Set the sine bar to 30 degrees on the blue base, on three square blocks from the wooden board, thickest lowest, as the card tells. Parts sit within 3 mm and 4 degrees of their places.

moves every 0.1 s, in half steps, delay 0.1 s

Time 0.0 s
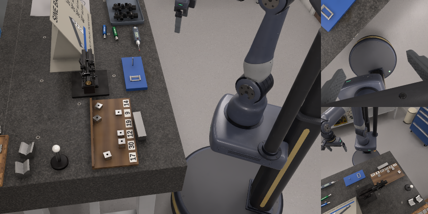C548 R540708545501600499530500595110e603639491

hold
R500504500
R500514500e500516500
R502530500e500534500
R502542500e500542500
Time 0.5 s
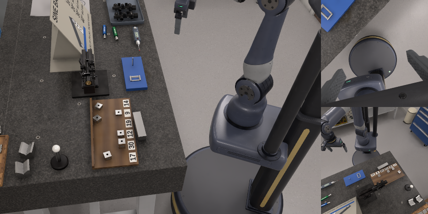C548 R540710545501600499530500595110e603640491

R500552500e500542500
R500550500e500542502
R500542500e500540500
R502536500e500540500
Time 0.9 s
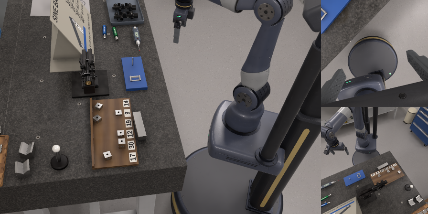C548 R540721545501600499530500595110e603649491

R502538500e500540500
R500538500e500540500
R500540500e500540500
R500540500e500540500
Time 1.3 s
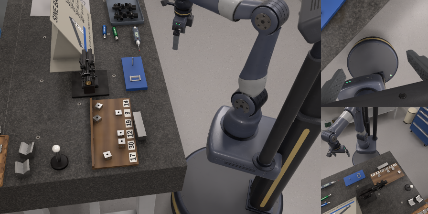C548 R540730545501600499530500595110e603658491

R502530500e500540500
R502516500e502530498
hold
hold
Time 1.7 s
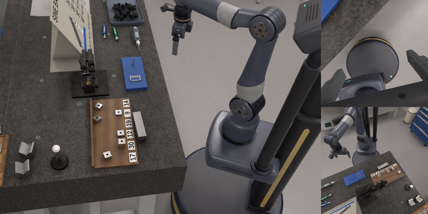C548 R540735545501600499530500595110e603666491

hold
hold
R498500498500500500460
R494500489500502500460
R488502477500504500460
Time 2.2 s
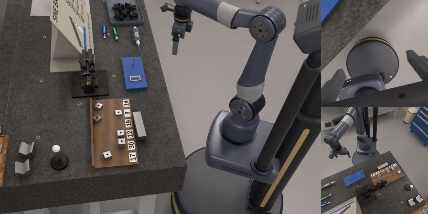C548 R540735545501600499530500595105e604666491

R476504455500508500460
R466506434500512500460
R459508419500514502462
R452508409500516502500
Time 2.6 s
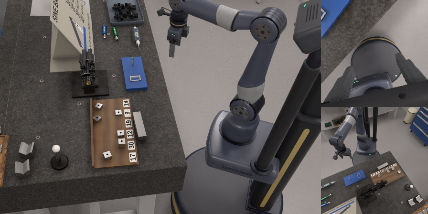C548 R535736535501600500536500593069e604666489

R451508407498518500500
R451508407498518500500
R451508407498518502500
R453508407498518502500
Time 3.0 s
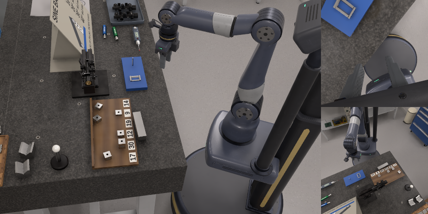C548 R524738515501600500548499588040e603666488

R451510407498518502500
R450510409498518502500
R451508407498518502500
R451508407500518500500
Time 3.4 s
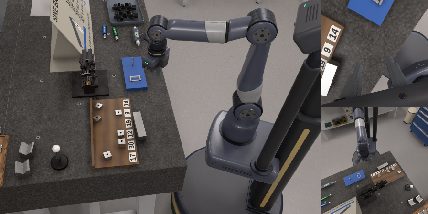C548 R514740495501600500559500580040e596667487

R451508407500518500500
R451508407498518502500
R452508409498516502500
R453508407498516502500
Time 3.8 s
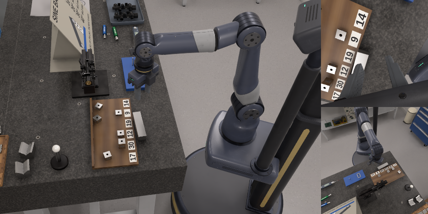C548 R504741477501600501569499573040e586669484

R453508407498518500500
R452508409498518500500
R452508409500518502500
R452508409500518502500
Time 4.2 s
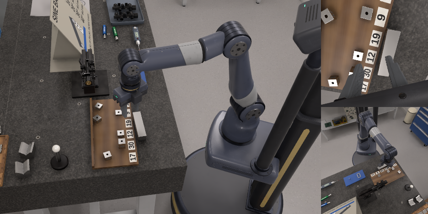C548 R492744454501600500579499562040e573674476

R452508409498518502500
R454510412498518502500
R459516419500518500500
R464520432500516500500
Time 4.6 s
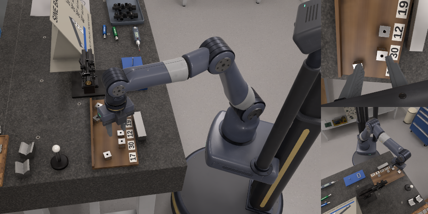C548 R481746434500600500587500550040e560683466

R478522457498510502500
R492520480498506502500
R499510494
hold
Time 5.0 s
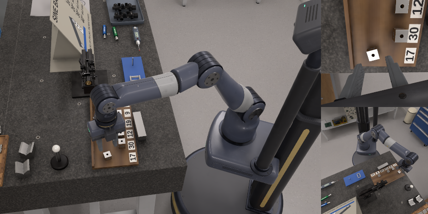C548 R476751423500600500591500542040e552691459

hold
R502498502
hold
R502498502
R504496503
hold
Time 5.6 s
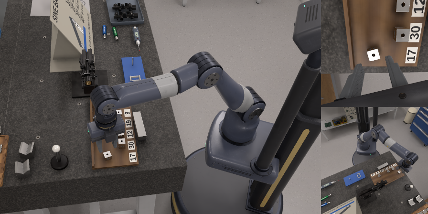C548 R476751423500600500591500542040e552691459

R502498502
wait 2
R502506502
R500516502500502500500
R500532500
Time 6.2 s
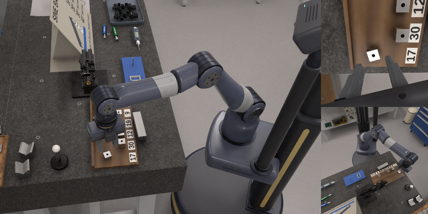C548 R476751423500600500591500542040e552690459

R500544500500502500500
R500544502
R500536502
R502526500
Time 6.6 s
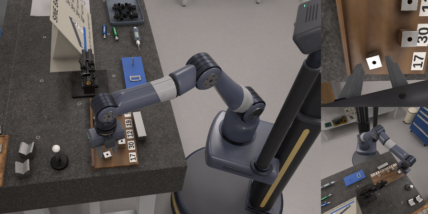C548 R475760423500600500591500541040e551692459

R502516500
hold
R502500502
R502498502500500500460
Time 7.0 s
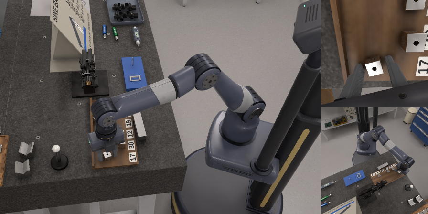C548 R475765423500600500591500541040e551692459

hold
hold
hold
hold
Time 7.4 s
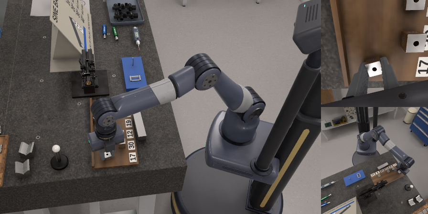C548 R475765423500600500591500541024e551692459

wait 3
R502486500
R503472505
R506458523500492502500
R509450551500484500500
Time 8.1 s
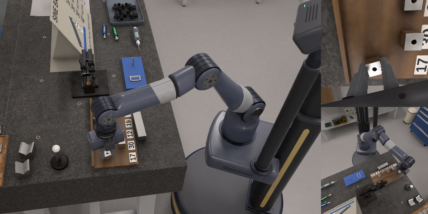C548 R475762423500600500591500541023e551692459

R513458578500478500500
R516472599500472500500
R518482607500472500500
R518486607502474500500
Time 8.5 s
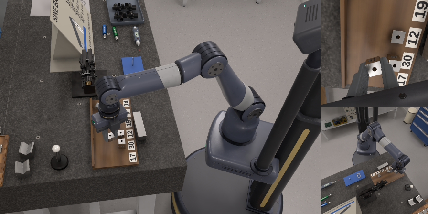C548 R477754436500600500585500552023e557684468

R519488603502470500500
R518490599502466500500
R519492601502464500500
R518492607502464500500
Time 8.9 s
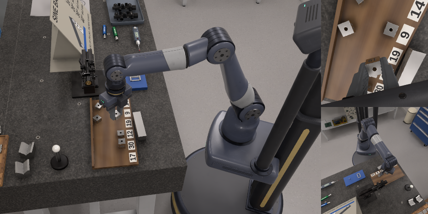C548 R481752461500600500569500573024e563678477

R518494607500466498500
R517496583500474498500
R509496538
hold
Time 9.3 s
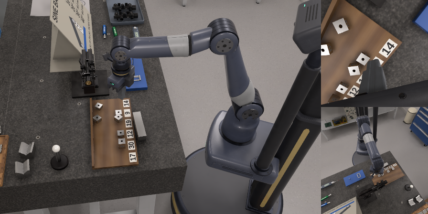C548 R484751481500600499551500586000e568676485

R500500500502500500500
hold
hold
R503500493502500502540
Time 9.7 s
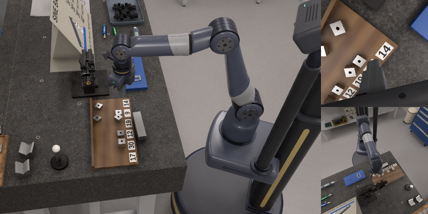C548 R485750484500600500548500588000e568676485

R504500480503502505500
R505500464506506511500
R505502452511510518500
R507504442514514523500
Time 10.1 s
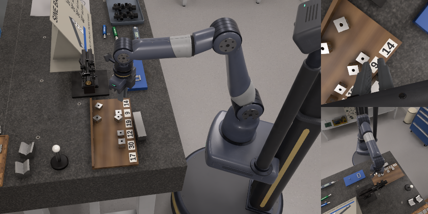C548 R485751481497600502549499587014e570674484

R508506438515514525500
R506506446514512523500
R502506460512512521500
R498510477510508514500
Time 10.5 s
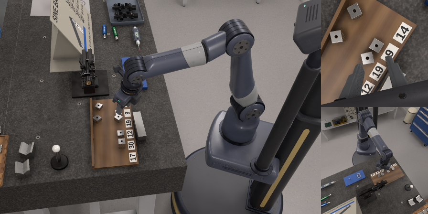C548 R486752467479597515558499581040e577672478

R498512487504504509500
R501508496501502504500
R502502500
hold
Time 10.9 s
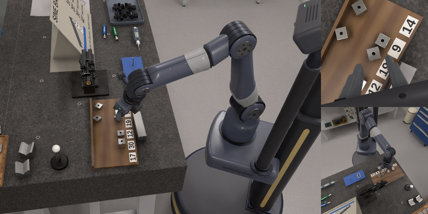C548 R486755463473594521562500579040e578672476

hold
R499508504500502500500
R495520507
R489532512
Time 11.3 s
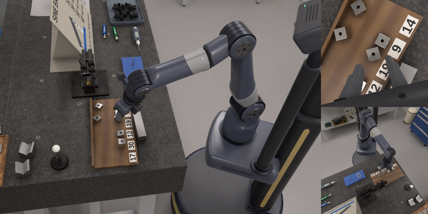C548 R485756464473594521562500578040e578672476

R489538514
R492532511
R495520505500502500500
R497508504
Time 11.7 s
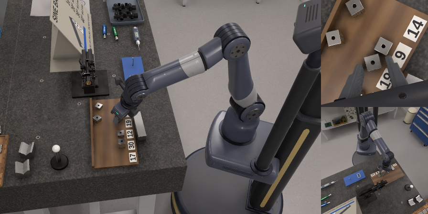C548 R483763466473594521562500578040e573674476

hold
hold
R502498500500500500460
hold
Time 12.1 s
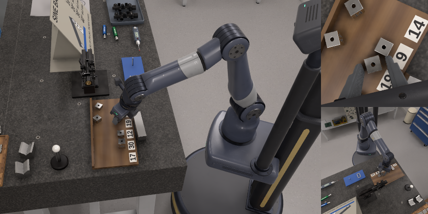C548 R483764466474594522563500578040e572674475

hold
hold
hold
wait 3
R504488501
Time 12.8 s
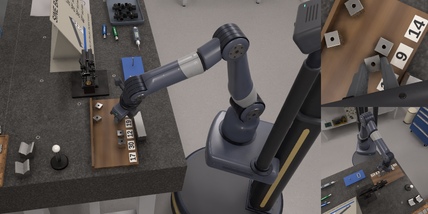C548 R483764466474594522563500578024e572674475

R506472501500498500500
R512454511500492500500
R517446528500484500500
R518458556500476500500
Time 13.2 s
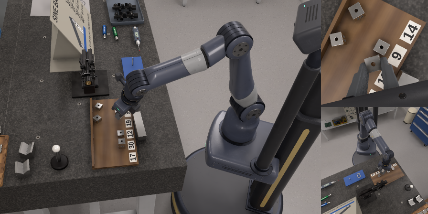C548 R484757467473594521559499580023e576673476

R513474582500470500500
R512484596500470500500
R513488602500472500500
R513488602502472500500
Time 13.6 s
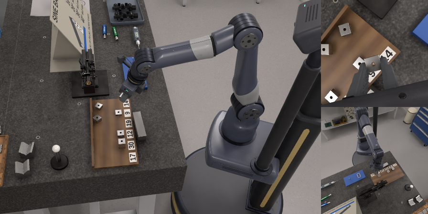C548 R487752485469594513541500591023e584669483

R513488602502472500500
R511488602502472500500
R512488604502472500500
R513488602502474500500
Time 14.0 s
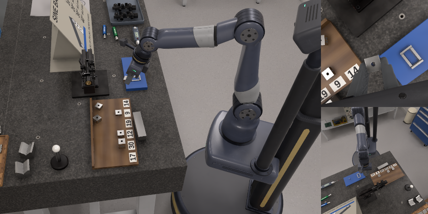C548 R489750508467594507520500598023e588668489

R513488602502474500500
R513488602502472500500
R513490600500470500500
R512494588502472498500
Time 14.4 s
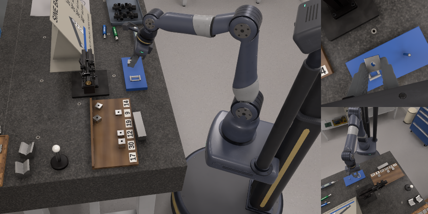C548 R492747530466594499499500600023e587669495

R508498573502476498500
R507504550502484500500
R505508529
R504504513500498500500
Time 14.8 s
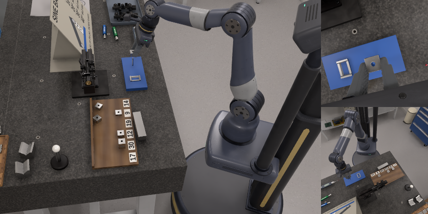C548 R494748544466594495484500599023e583671503

hold
hold
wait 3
R500500498
hold
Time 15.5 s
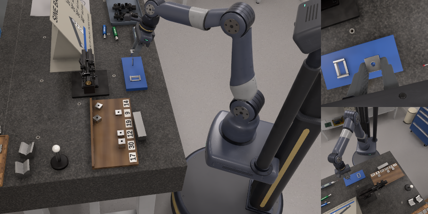C548 R494748545466594494484500599023e582672504

hold
R502498498
hold
hold
R500504498
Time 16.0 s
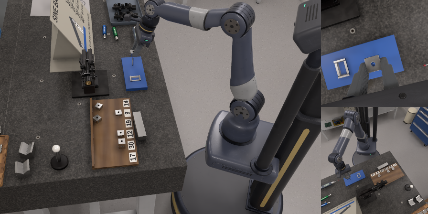C548 R494748545466594495484500599023e582671503

R501508496
R503510496498500498500
R503508496
R500508498
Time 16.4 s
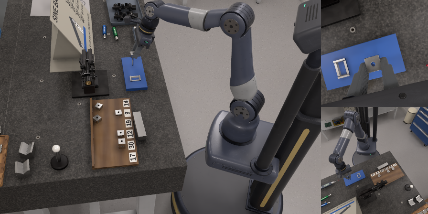C548 R494750544467594494484501599023e582672503

R500508500
R500510500
R502510500
R502510500
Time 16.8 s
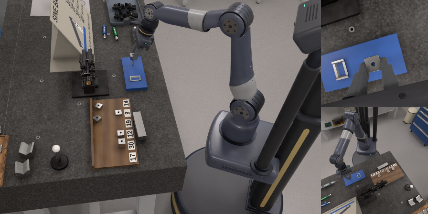C548 R493752544467594494484501599023e581672504

R502510500
R502510500
R502510498
R502510500
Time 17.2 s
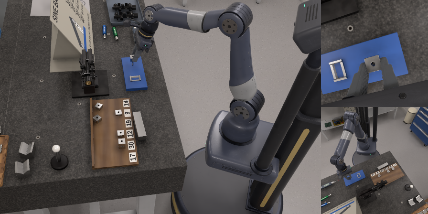C548 R494755544467594494484501599023e580672504

R502510500
R502510500
R502508500
R502508500
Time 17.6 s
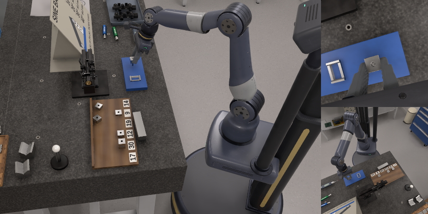C548 R494757544467594494484501599023e580673505

R502510498
R502510498
R502510500
R502510500
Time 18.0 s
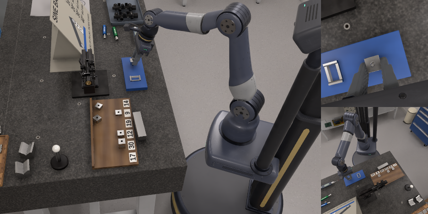C548 R494760544467594494484501599023e579673505

R502510500
R502510500
R502508498
R502504498
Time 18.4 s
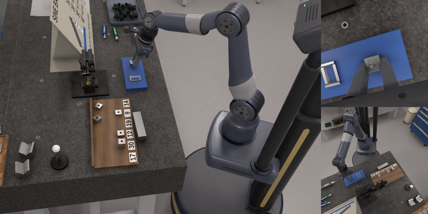C548 R494762544467594494484501599023e578673505

hold
hold
R502500500500500498515
hold
hold
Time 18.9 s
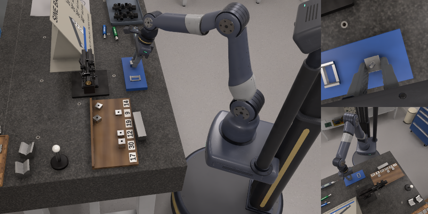C548 R494763544468595494484501599028e578673506

hold
hold
hold
R502492500
R504482501
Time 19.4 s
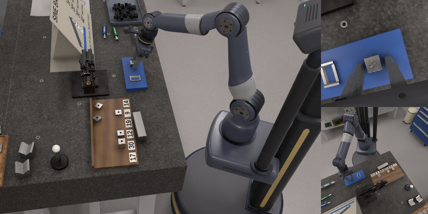C548 R494763544468595494484501599038e578673506

R506460499499496504500
R504432499497492507500
R497418483496488509495
R488426457494486511500
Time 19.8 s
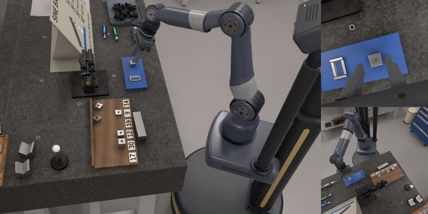C548 R494752543465593491480502598038e581672504

R479448429493482515500
R475480410493480517500
R471502399493480517500
R469512396493480517500
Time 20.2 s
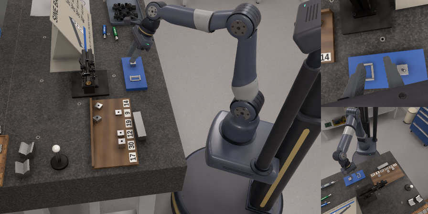C548 R489743527457588482467503594033e586670499

R469516398491482517500
R469516398491482517500
R467518396493482517500
R467520398493480517500
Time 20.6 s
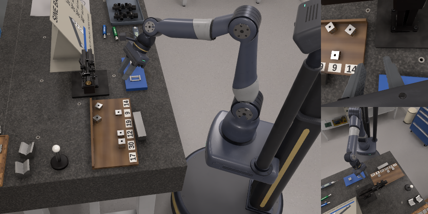C548 R483746507451582472455504589033e586669495

R464520399491480517500
R464522401491480517500
R465524406493482517500
R467524416493484515500
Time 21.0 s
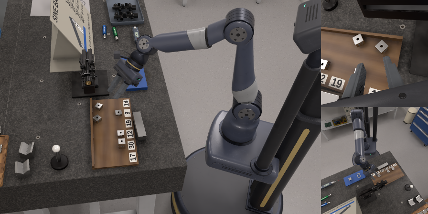C548 R474752482446573458440502580033e581670492

R471522437494486511500
R479518461497492507500
R487512481497496504500
hold
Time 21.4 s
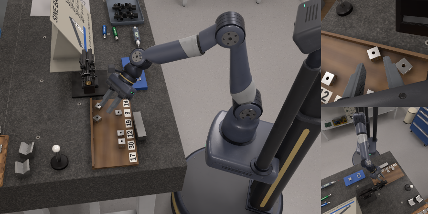C548 R469756470445568451434500575033e574673490

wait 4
R502498502
hold
hold
hold
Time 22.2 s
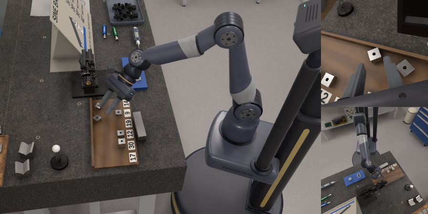C548 R468757470445567451434500575033e573673490

R496506497500502500500
R489516492500506500500
R483524484500506502500
R479526480500504502500
R483522482
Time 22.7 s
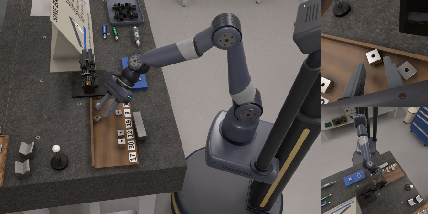C548 R466760468443567452436500577033e570674490

R487514491500502500500
R494506497
hold
hold
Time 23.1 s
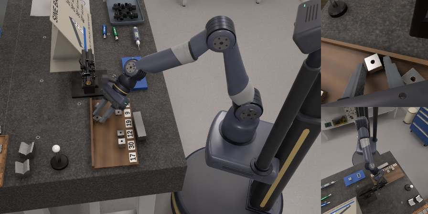C548 R463764465442567453437500578033e566676489

R502498500500500500467
hold
hold
hold
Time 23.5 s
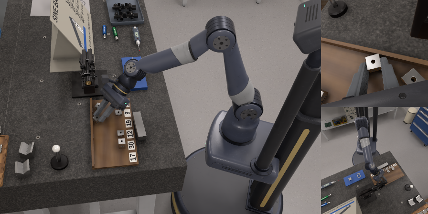C548 R463764465442567453437500578024e566676489

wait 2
R507486505
R514474513
R526462534500504500500
R538460556500510500500
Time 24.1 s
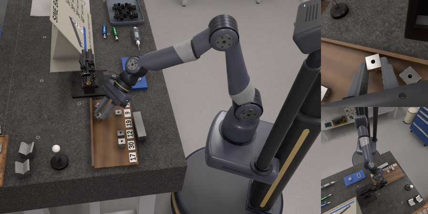C548 R465760467442567454437500578024e569675489

R543466584500518500500
R542478598500522500500
R539482605500522500500
R538484607500520500500
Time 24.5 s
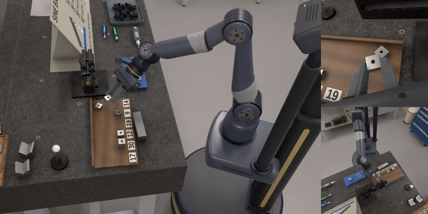C548 R472754483437567460447500585024e580671492

R538486607500518500500
R538486607500520500500
R538486607500520500500
R538486607502520498500
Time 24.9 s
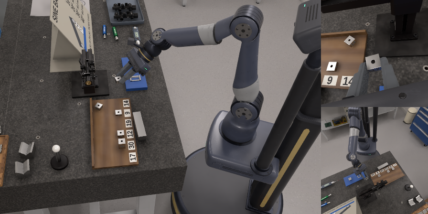C548 R481750509431566471462500592024e588669495

R538488607502520498500
R538486607500520500500
R536490601500520500500
R532494590500520500500
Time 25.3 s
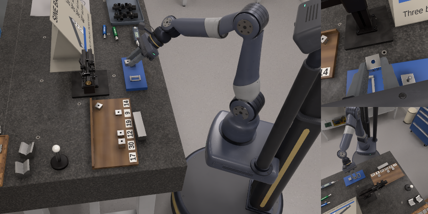C548 R489748529428567480474500596024e592668498

R522500563500514500500
R514506535502506500500
R505506515
hold
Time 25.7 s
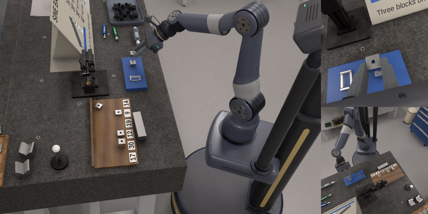C548 R494748544427567488484500599024e592669501

hold
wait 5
R500502500
R498504500498502500500
R498506498
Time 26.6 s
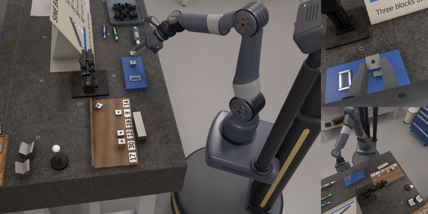C548 R494748544427567488484500599024e592669501

R498508500500500498500
R500508500500500498500
R500508500
R500508500
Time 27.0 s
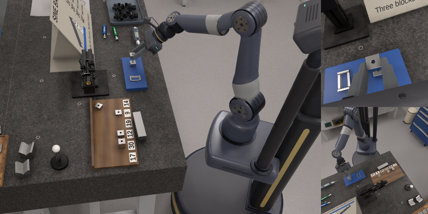C548 R493750544427568488484501599024e591669502

R500508500
R500510500
R500510500
R500508500
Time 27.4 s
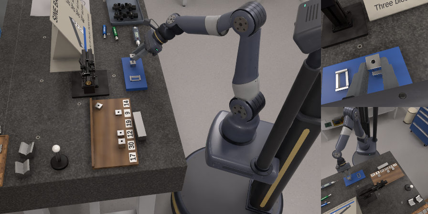C548 R493752544428568488485501599024e590669502

R500510500
R500510500
R500508500
R500508500
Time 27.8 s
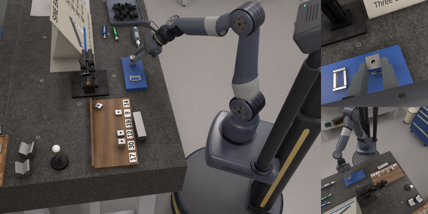C548 R493754544427568488484501599024e590670503

R500510500
R500510498
R500508498
R500506500
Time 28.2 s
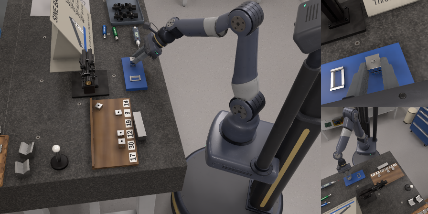C548 R493757544427568488485501599024e589670504

hold
hold
R500500500500500500500
hold
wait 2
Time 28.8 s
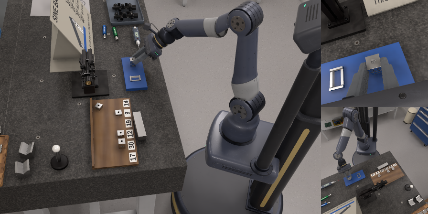C548 R493757544427567488484500599024e589670504

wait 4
R500500500500500500514
hold
hold
hold
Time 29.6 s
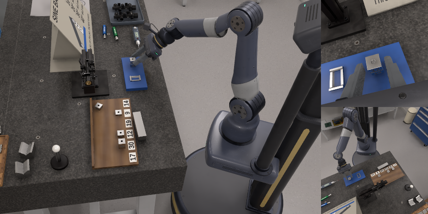C548 R493757544427567488484500599038e588670504

R502496500
R506490501
R508478500500502500500
R505456493500506498503
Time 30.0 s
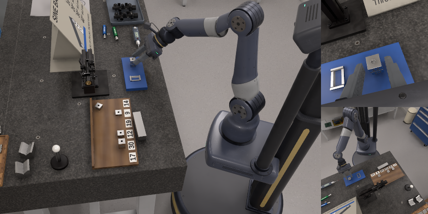C548 R494756544427567488485500599038e589670504

R496442479500510498500
R481448451499516496500
R469464429499520496500
R466478414499520496500
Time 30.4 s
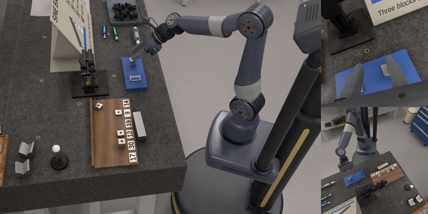C548 R491745536428569495494501600041e595668497

R469488408499520496500
R475496408499520496500
R477502406498520498500
R481506407496522497500
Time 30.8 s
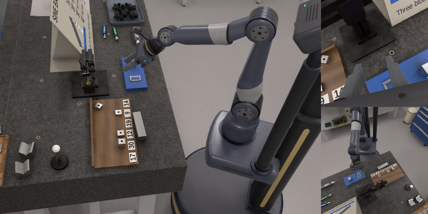C548 R485743516431572506509500600041e599666490

R479510406497522495500
R477512410499522496500
R473516409499522496500
R468520412499520496500
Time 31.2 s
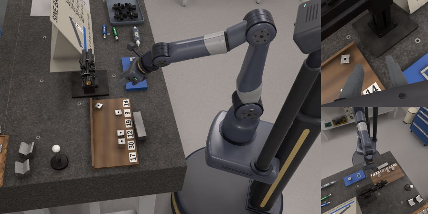C548 R481746498434574515523500597041e596667487

R465526420497518495500
R462530434496518497500
R465532450498516498500
R474528475498512498500
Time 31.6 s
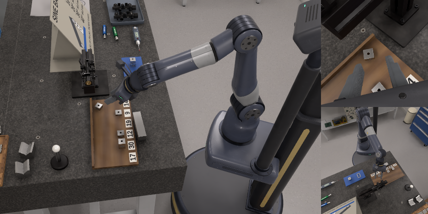C548 R472752479440576525539500592041e583670481

R483520493
R493508503500502500500
R499502504
hold
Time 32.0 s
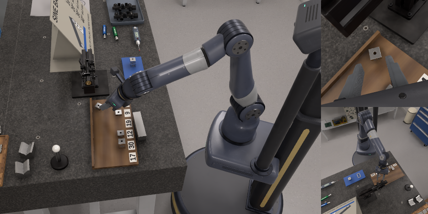C548 R468756477442577528543500590041e576672478

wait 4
R504498503
hold
hold
R500500502
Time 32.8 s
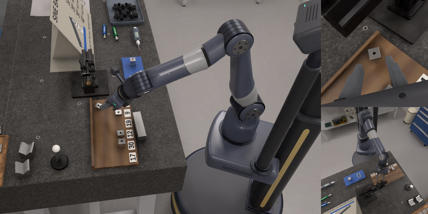C548 R469756478442577528543500590041e576672479

R495506505500500502500
R488516510501502504500
R479526514503502505500
R473532515501502504500
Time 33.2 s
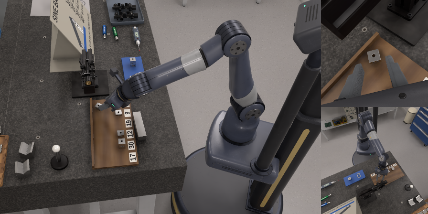C548 R467758479441576528543500590041e575673478

R477528514
R486516510
hold
R500500502
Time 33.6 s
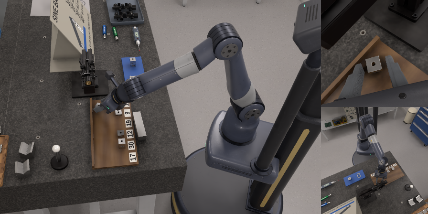C548 R462764481440575529544500590041e568676478

R502498500502500500460
hold
hold
hold
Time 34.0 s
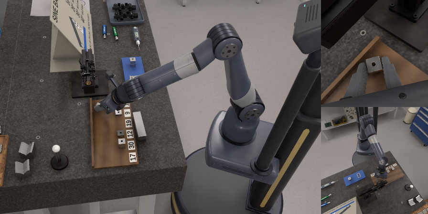C548 R462764481440574530544499590029e568676478

hold
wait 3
R504488499
R510476500
R526464505498510502500
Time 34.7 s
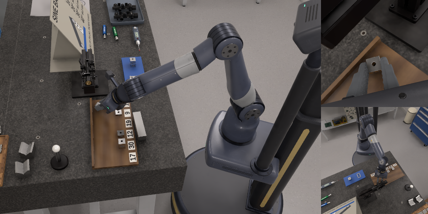C548 R462762481440574530544499590024e569676478

R538458515498520502500
R538464536500526500500
R534476555500530498500
R533484570500532500500
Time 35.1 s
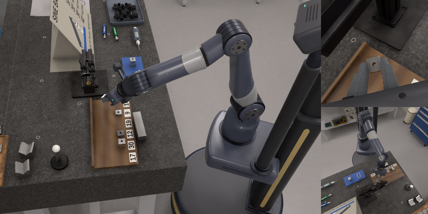C548 R470755486445574538557500582024e575673479

R533486580500534500500
R534486586500534500500
R535486592500534500500
R537486593502534500500
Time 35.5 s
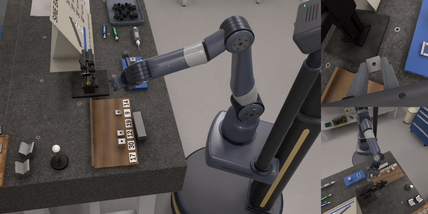C548 R477752504457575551576501565024e578671482

R536486590502534500500
R536486588500534500500
R538486589500534500500
R537486584500534500500
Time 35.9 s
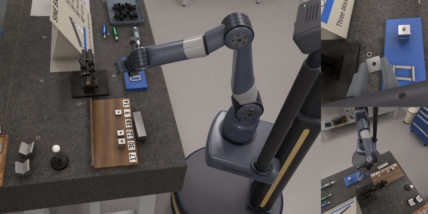C548 R484749524471575560590500543024e579671486

R533488574500534500500
R527494562500530498500
R521498551502522498500
R516502536502514500500
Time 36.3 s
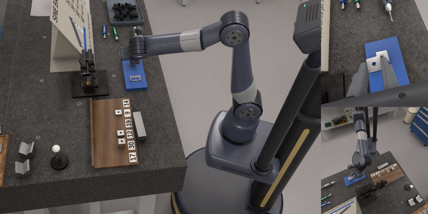C548 R491747539486575565598500521024e577672490

R512504525500508502500
R506504511500504500500
hold
hold
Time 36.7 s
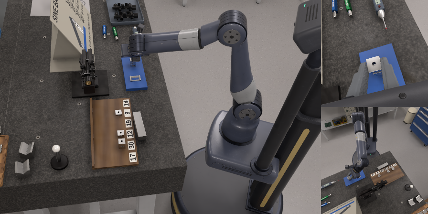C548 R492748543490574566599500515024e576672492

R502498500
hold
R502502502
R501506504
R503508507500498500500
R503508505
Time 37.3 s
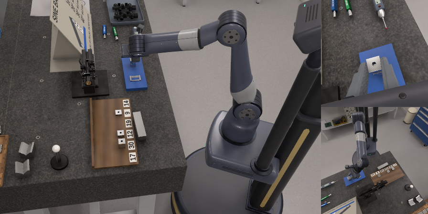C548 R492749543490574566599500515024e575672492

R504508503
R502510500
R502510500
R500510500
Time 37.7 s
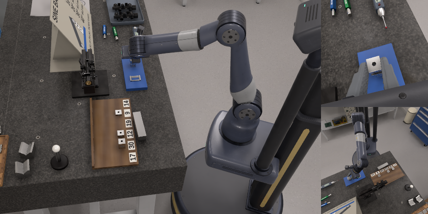C548 R493751544489574566599500516024e575673492

R500514500
R500500500
hold
hold
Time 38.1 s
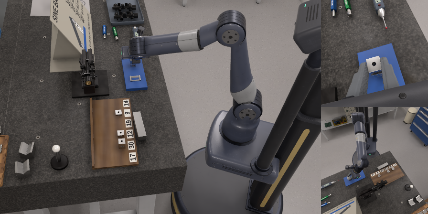C548 R493751544489574567599500516024e575673492

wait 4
R502502502
R502504502
R502506502
hold
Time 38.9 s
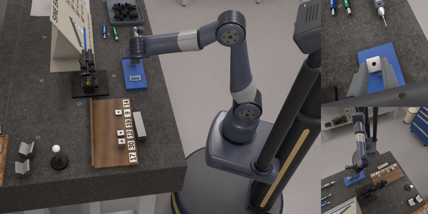C548 R493751544489574566599500516024e575673492

hold
hold
R502506502
hold
R501502504
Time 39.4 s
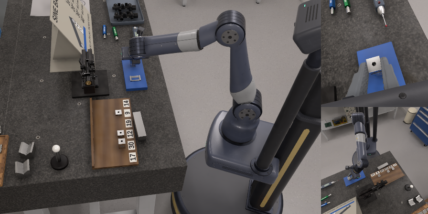C548 R493752544489575566599500516024e575673492

R502504502
R502506502500500500500
R500506500
R500508500
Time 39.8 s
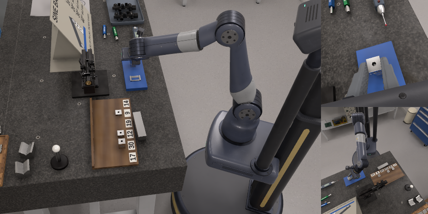C548 R493753544489575566599500516024e574673492

hold
R502510500
R502510500498500498500
R502510502500500498500
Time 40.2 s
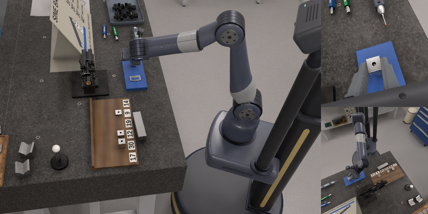C548 R493753544489574567599500516024e574673492

hold
R502510502500500498500
hold
R500500500500500500500
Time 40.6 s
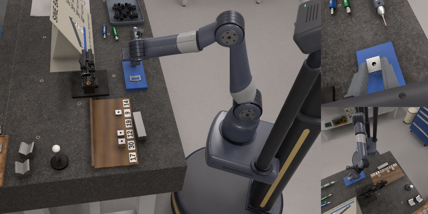C548 R493753544490573567599499516024e574673492

hold
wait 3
R502500502500500500514
hold
hold
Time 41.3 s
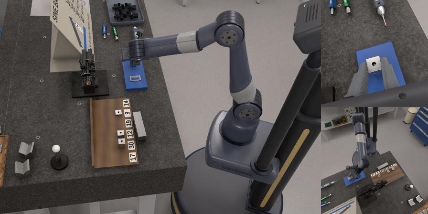C548 R493753544490573568599499516028e574673492

hold
R502496498
R501486494
R503476484498500502516
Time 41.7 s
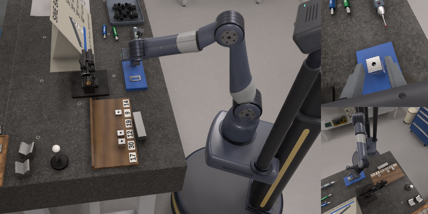C548 R493753544490573568599499516038e574673492

R505476464492500500500
R509482441486498497500
R512494419476498495500
R512500405469498494500
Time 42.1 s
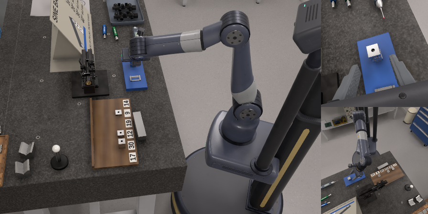C548 R493749536490577563599499517054e577672490

R514504397467498494500
R515504393469498494500
R513504390469498494500
R513504389469498494500
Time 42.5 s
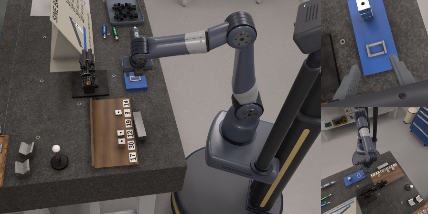C548 R496749514493589544598499518054e581670487

R515504389469498494500
R516502387468498496500
R513502389468498496500
R513502390467498494500
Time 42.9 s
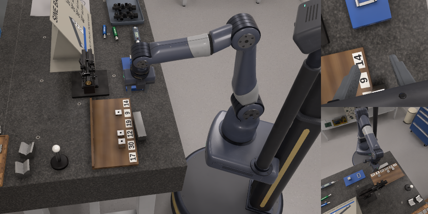C548 R499750489496597523598499520054e583670484

R513502390465498493500
R514504397467498494500
R513510411471498494500
R509514431476500495500
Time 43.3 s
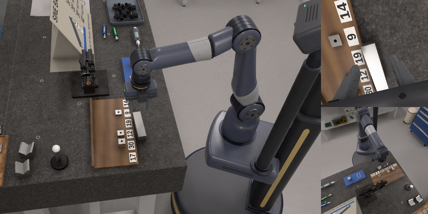C548 R502750466500600499598500522054e582670481

R506518458484500497500
R504518478490500498500
R503510493
hold
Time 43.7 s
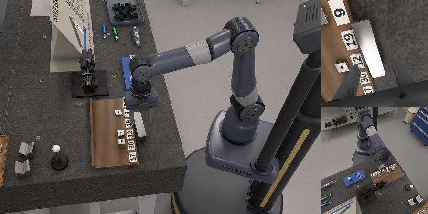C548 R503754455503599487598500522054e581671480

hold
R500510502
R498522502
R498536500
R498542498
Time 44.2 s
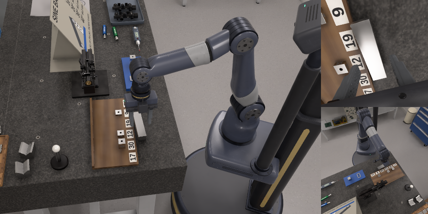C548 R503757455503599486598500522054e579671480

R501536496
R502520498
R502510500
hold
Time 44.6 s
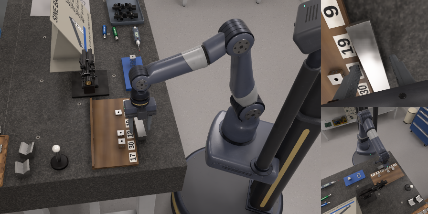C548 R503764454503599486598500522054e577672479

hold
R502498500500500500460
R502498500500500500460
R500498500500500502460
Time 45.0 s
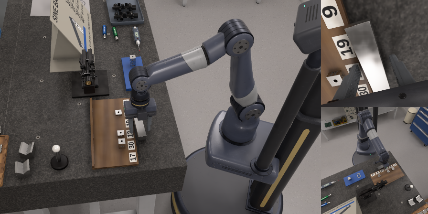C548 R503765454503599486598500522052e577672479

R500498502500500502460
R502498502500500500467
hold
hold
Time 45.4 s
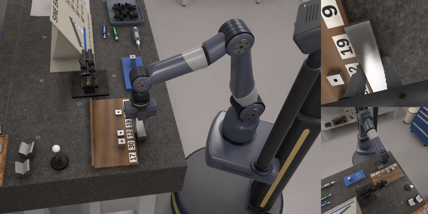C548 R503765454503599486598500522030e577672479

hold
R502486502
R501474504
R500458522504502503500
R497446546508502502500
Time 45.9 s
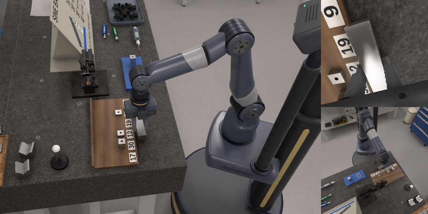C548 R503763454503599486598500522030e577672479

R493458576514502503500
R491478598518502503500
R491486608520502504500
R491486608522502504500
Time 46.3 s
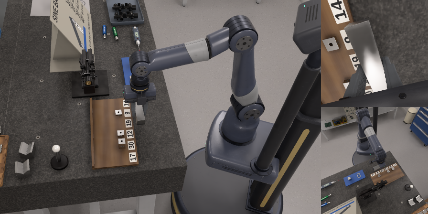C548 R501756469501600495598500520030e581670482

R491486610524502505500
R491486610522502504500
R491486608522502504500
R491486608522502504500
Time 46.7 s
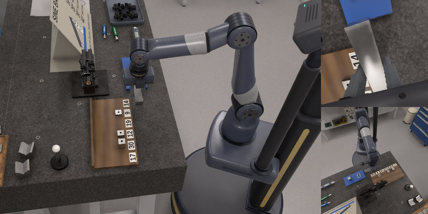C548 R499754493498599511598500519030e581670486

R491486608522502504500
R491486608524504505500
R491488598524504505500
R492492586522502504500
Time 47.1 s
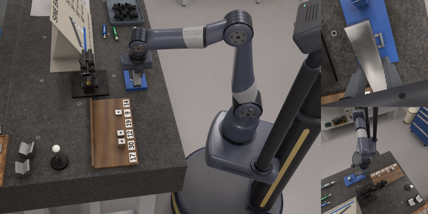C548 R497752516496596526599500517030e580671490

R495498560516500503500
R497502534
R501500515
hold
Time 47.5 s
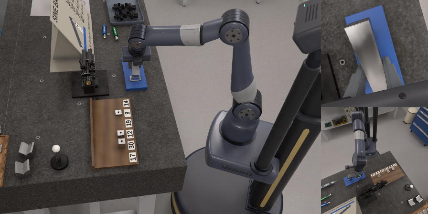C548 R495753529494593536599500516030e578672493

hold
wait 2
R502496500502500500500
R500500498
R501504496502500500500
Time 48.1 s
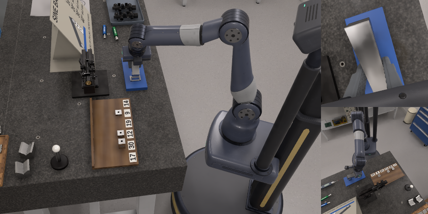C548 R495753530494593536599500516030e578672493

R502504498
R502504498502500500500
R502504498
R502506498
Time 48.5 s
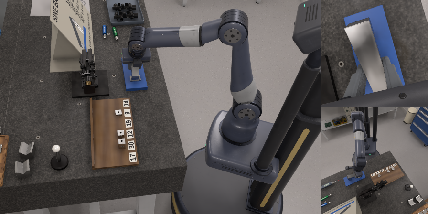C548 R495755530494593537599500516030e577672492

R502504500
R502504500
hold
hold
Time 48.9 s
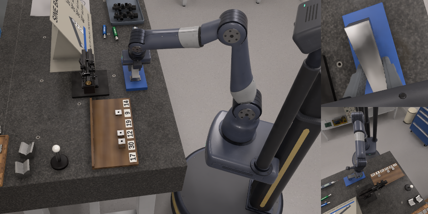C548 R495757530494593537599500516030e576672493

R502494500
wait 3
R502498500500500500520
hold
hold
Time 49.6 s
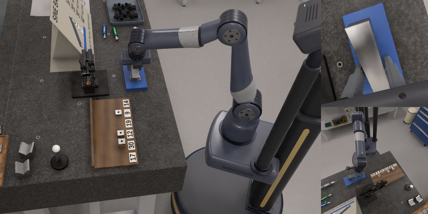C548 R495756530494593537599500516040e576672493

hold
R502498498
R503492496
R503478493
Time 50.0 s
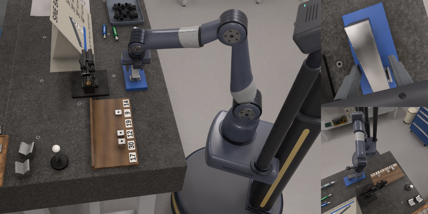C548 R495756529494593537599500516050e576672493

R502458488
R503438486
R505422487
R506416489
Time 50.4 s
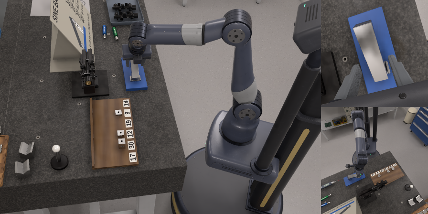C548 R495748527494593537599500516050e579671491

R503424493
R503438494
R503460496
R502478498
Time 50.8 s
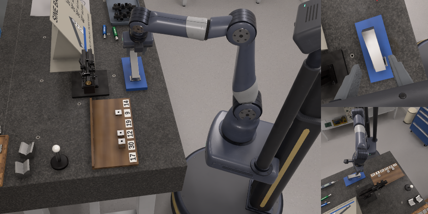C548 R496731525494593537599500516050e583670490

R502490500
hold
hold
hold
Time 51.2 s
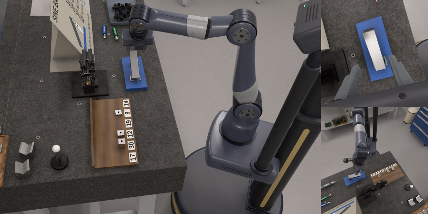C548 R496729525494593537599500516050e583670490

hold
hold
hold
hold
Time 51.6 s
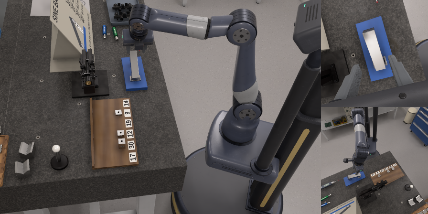C548 R496729525494593537599500516050e583670490

hold
hold
hold
hold
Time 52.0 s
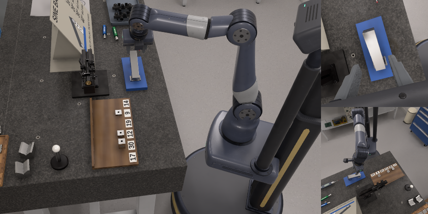C548 R496729525494593537599500516050e583670490

done
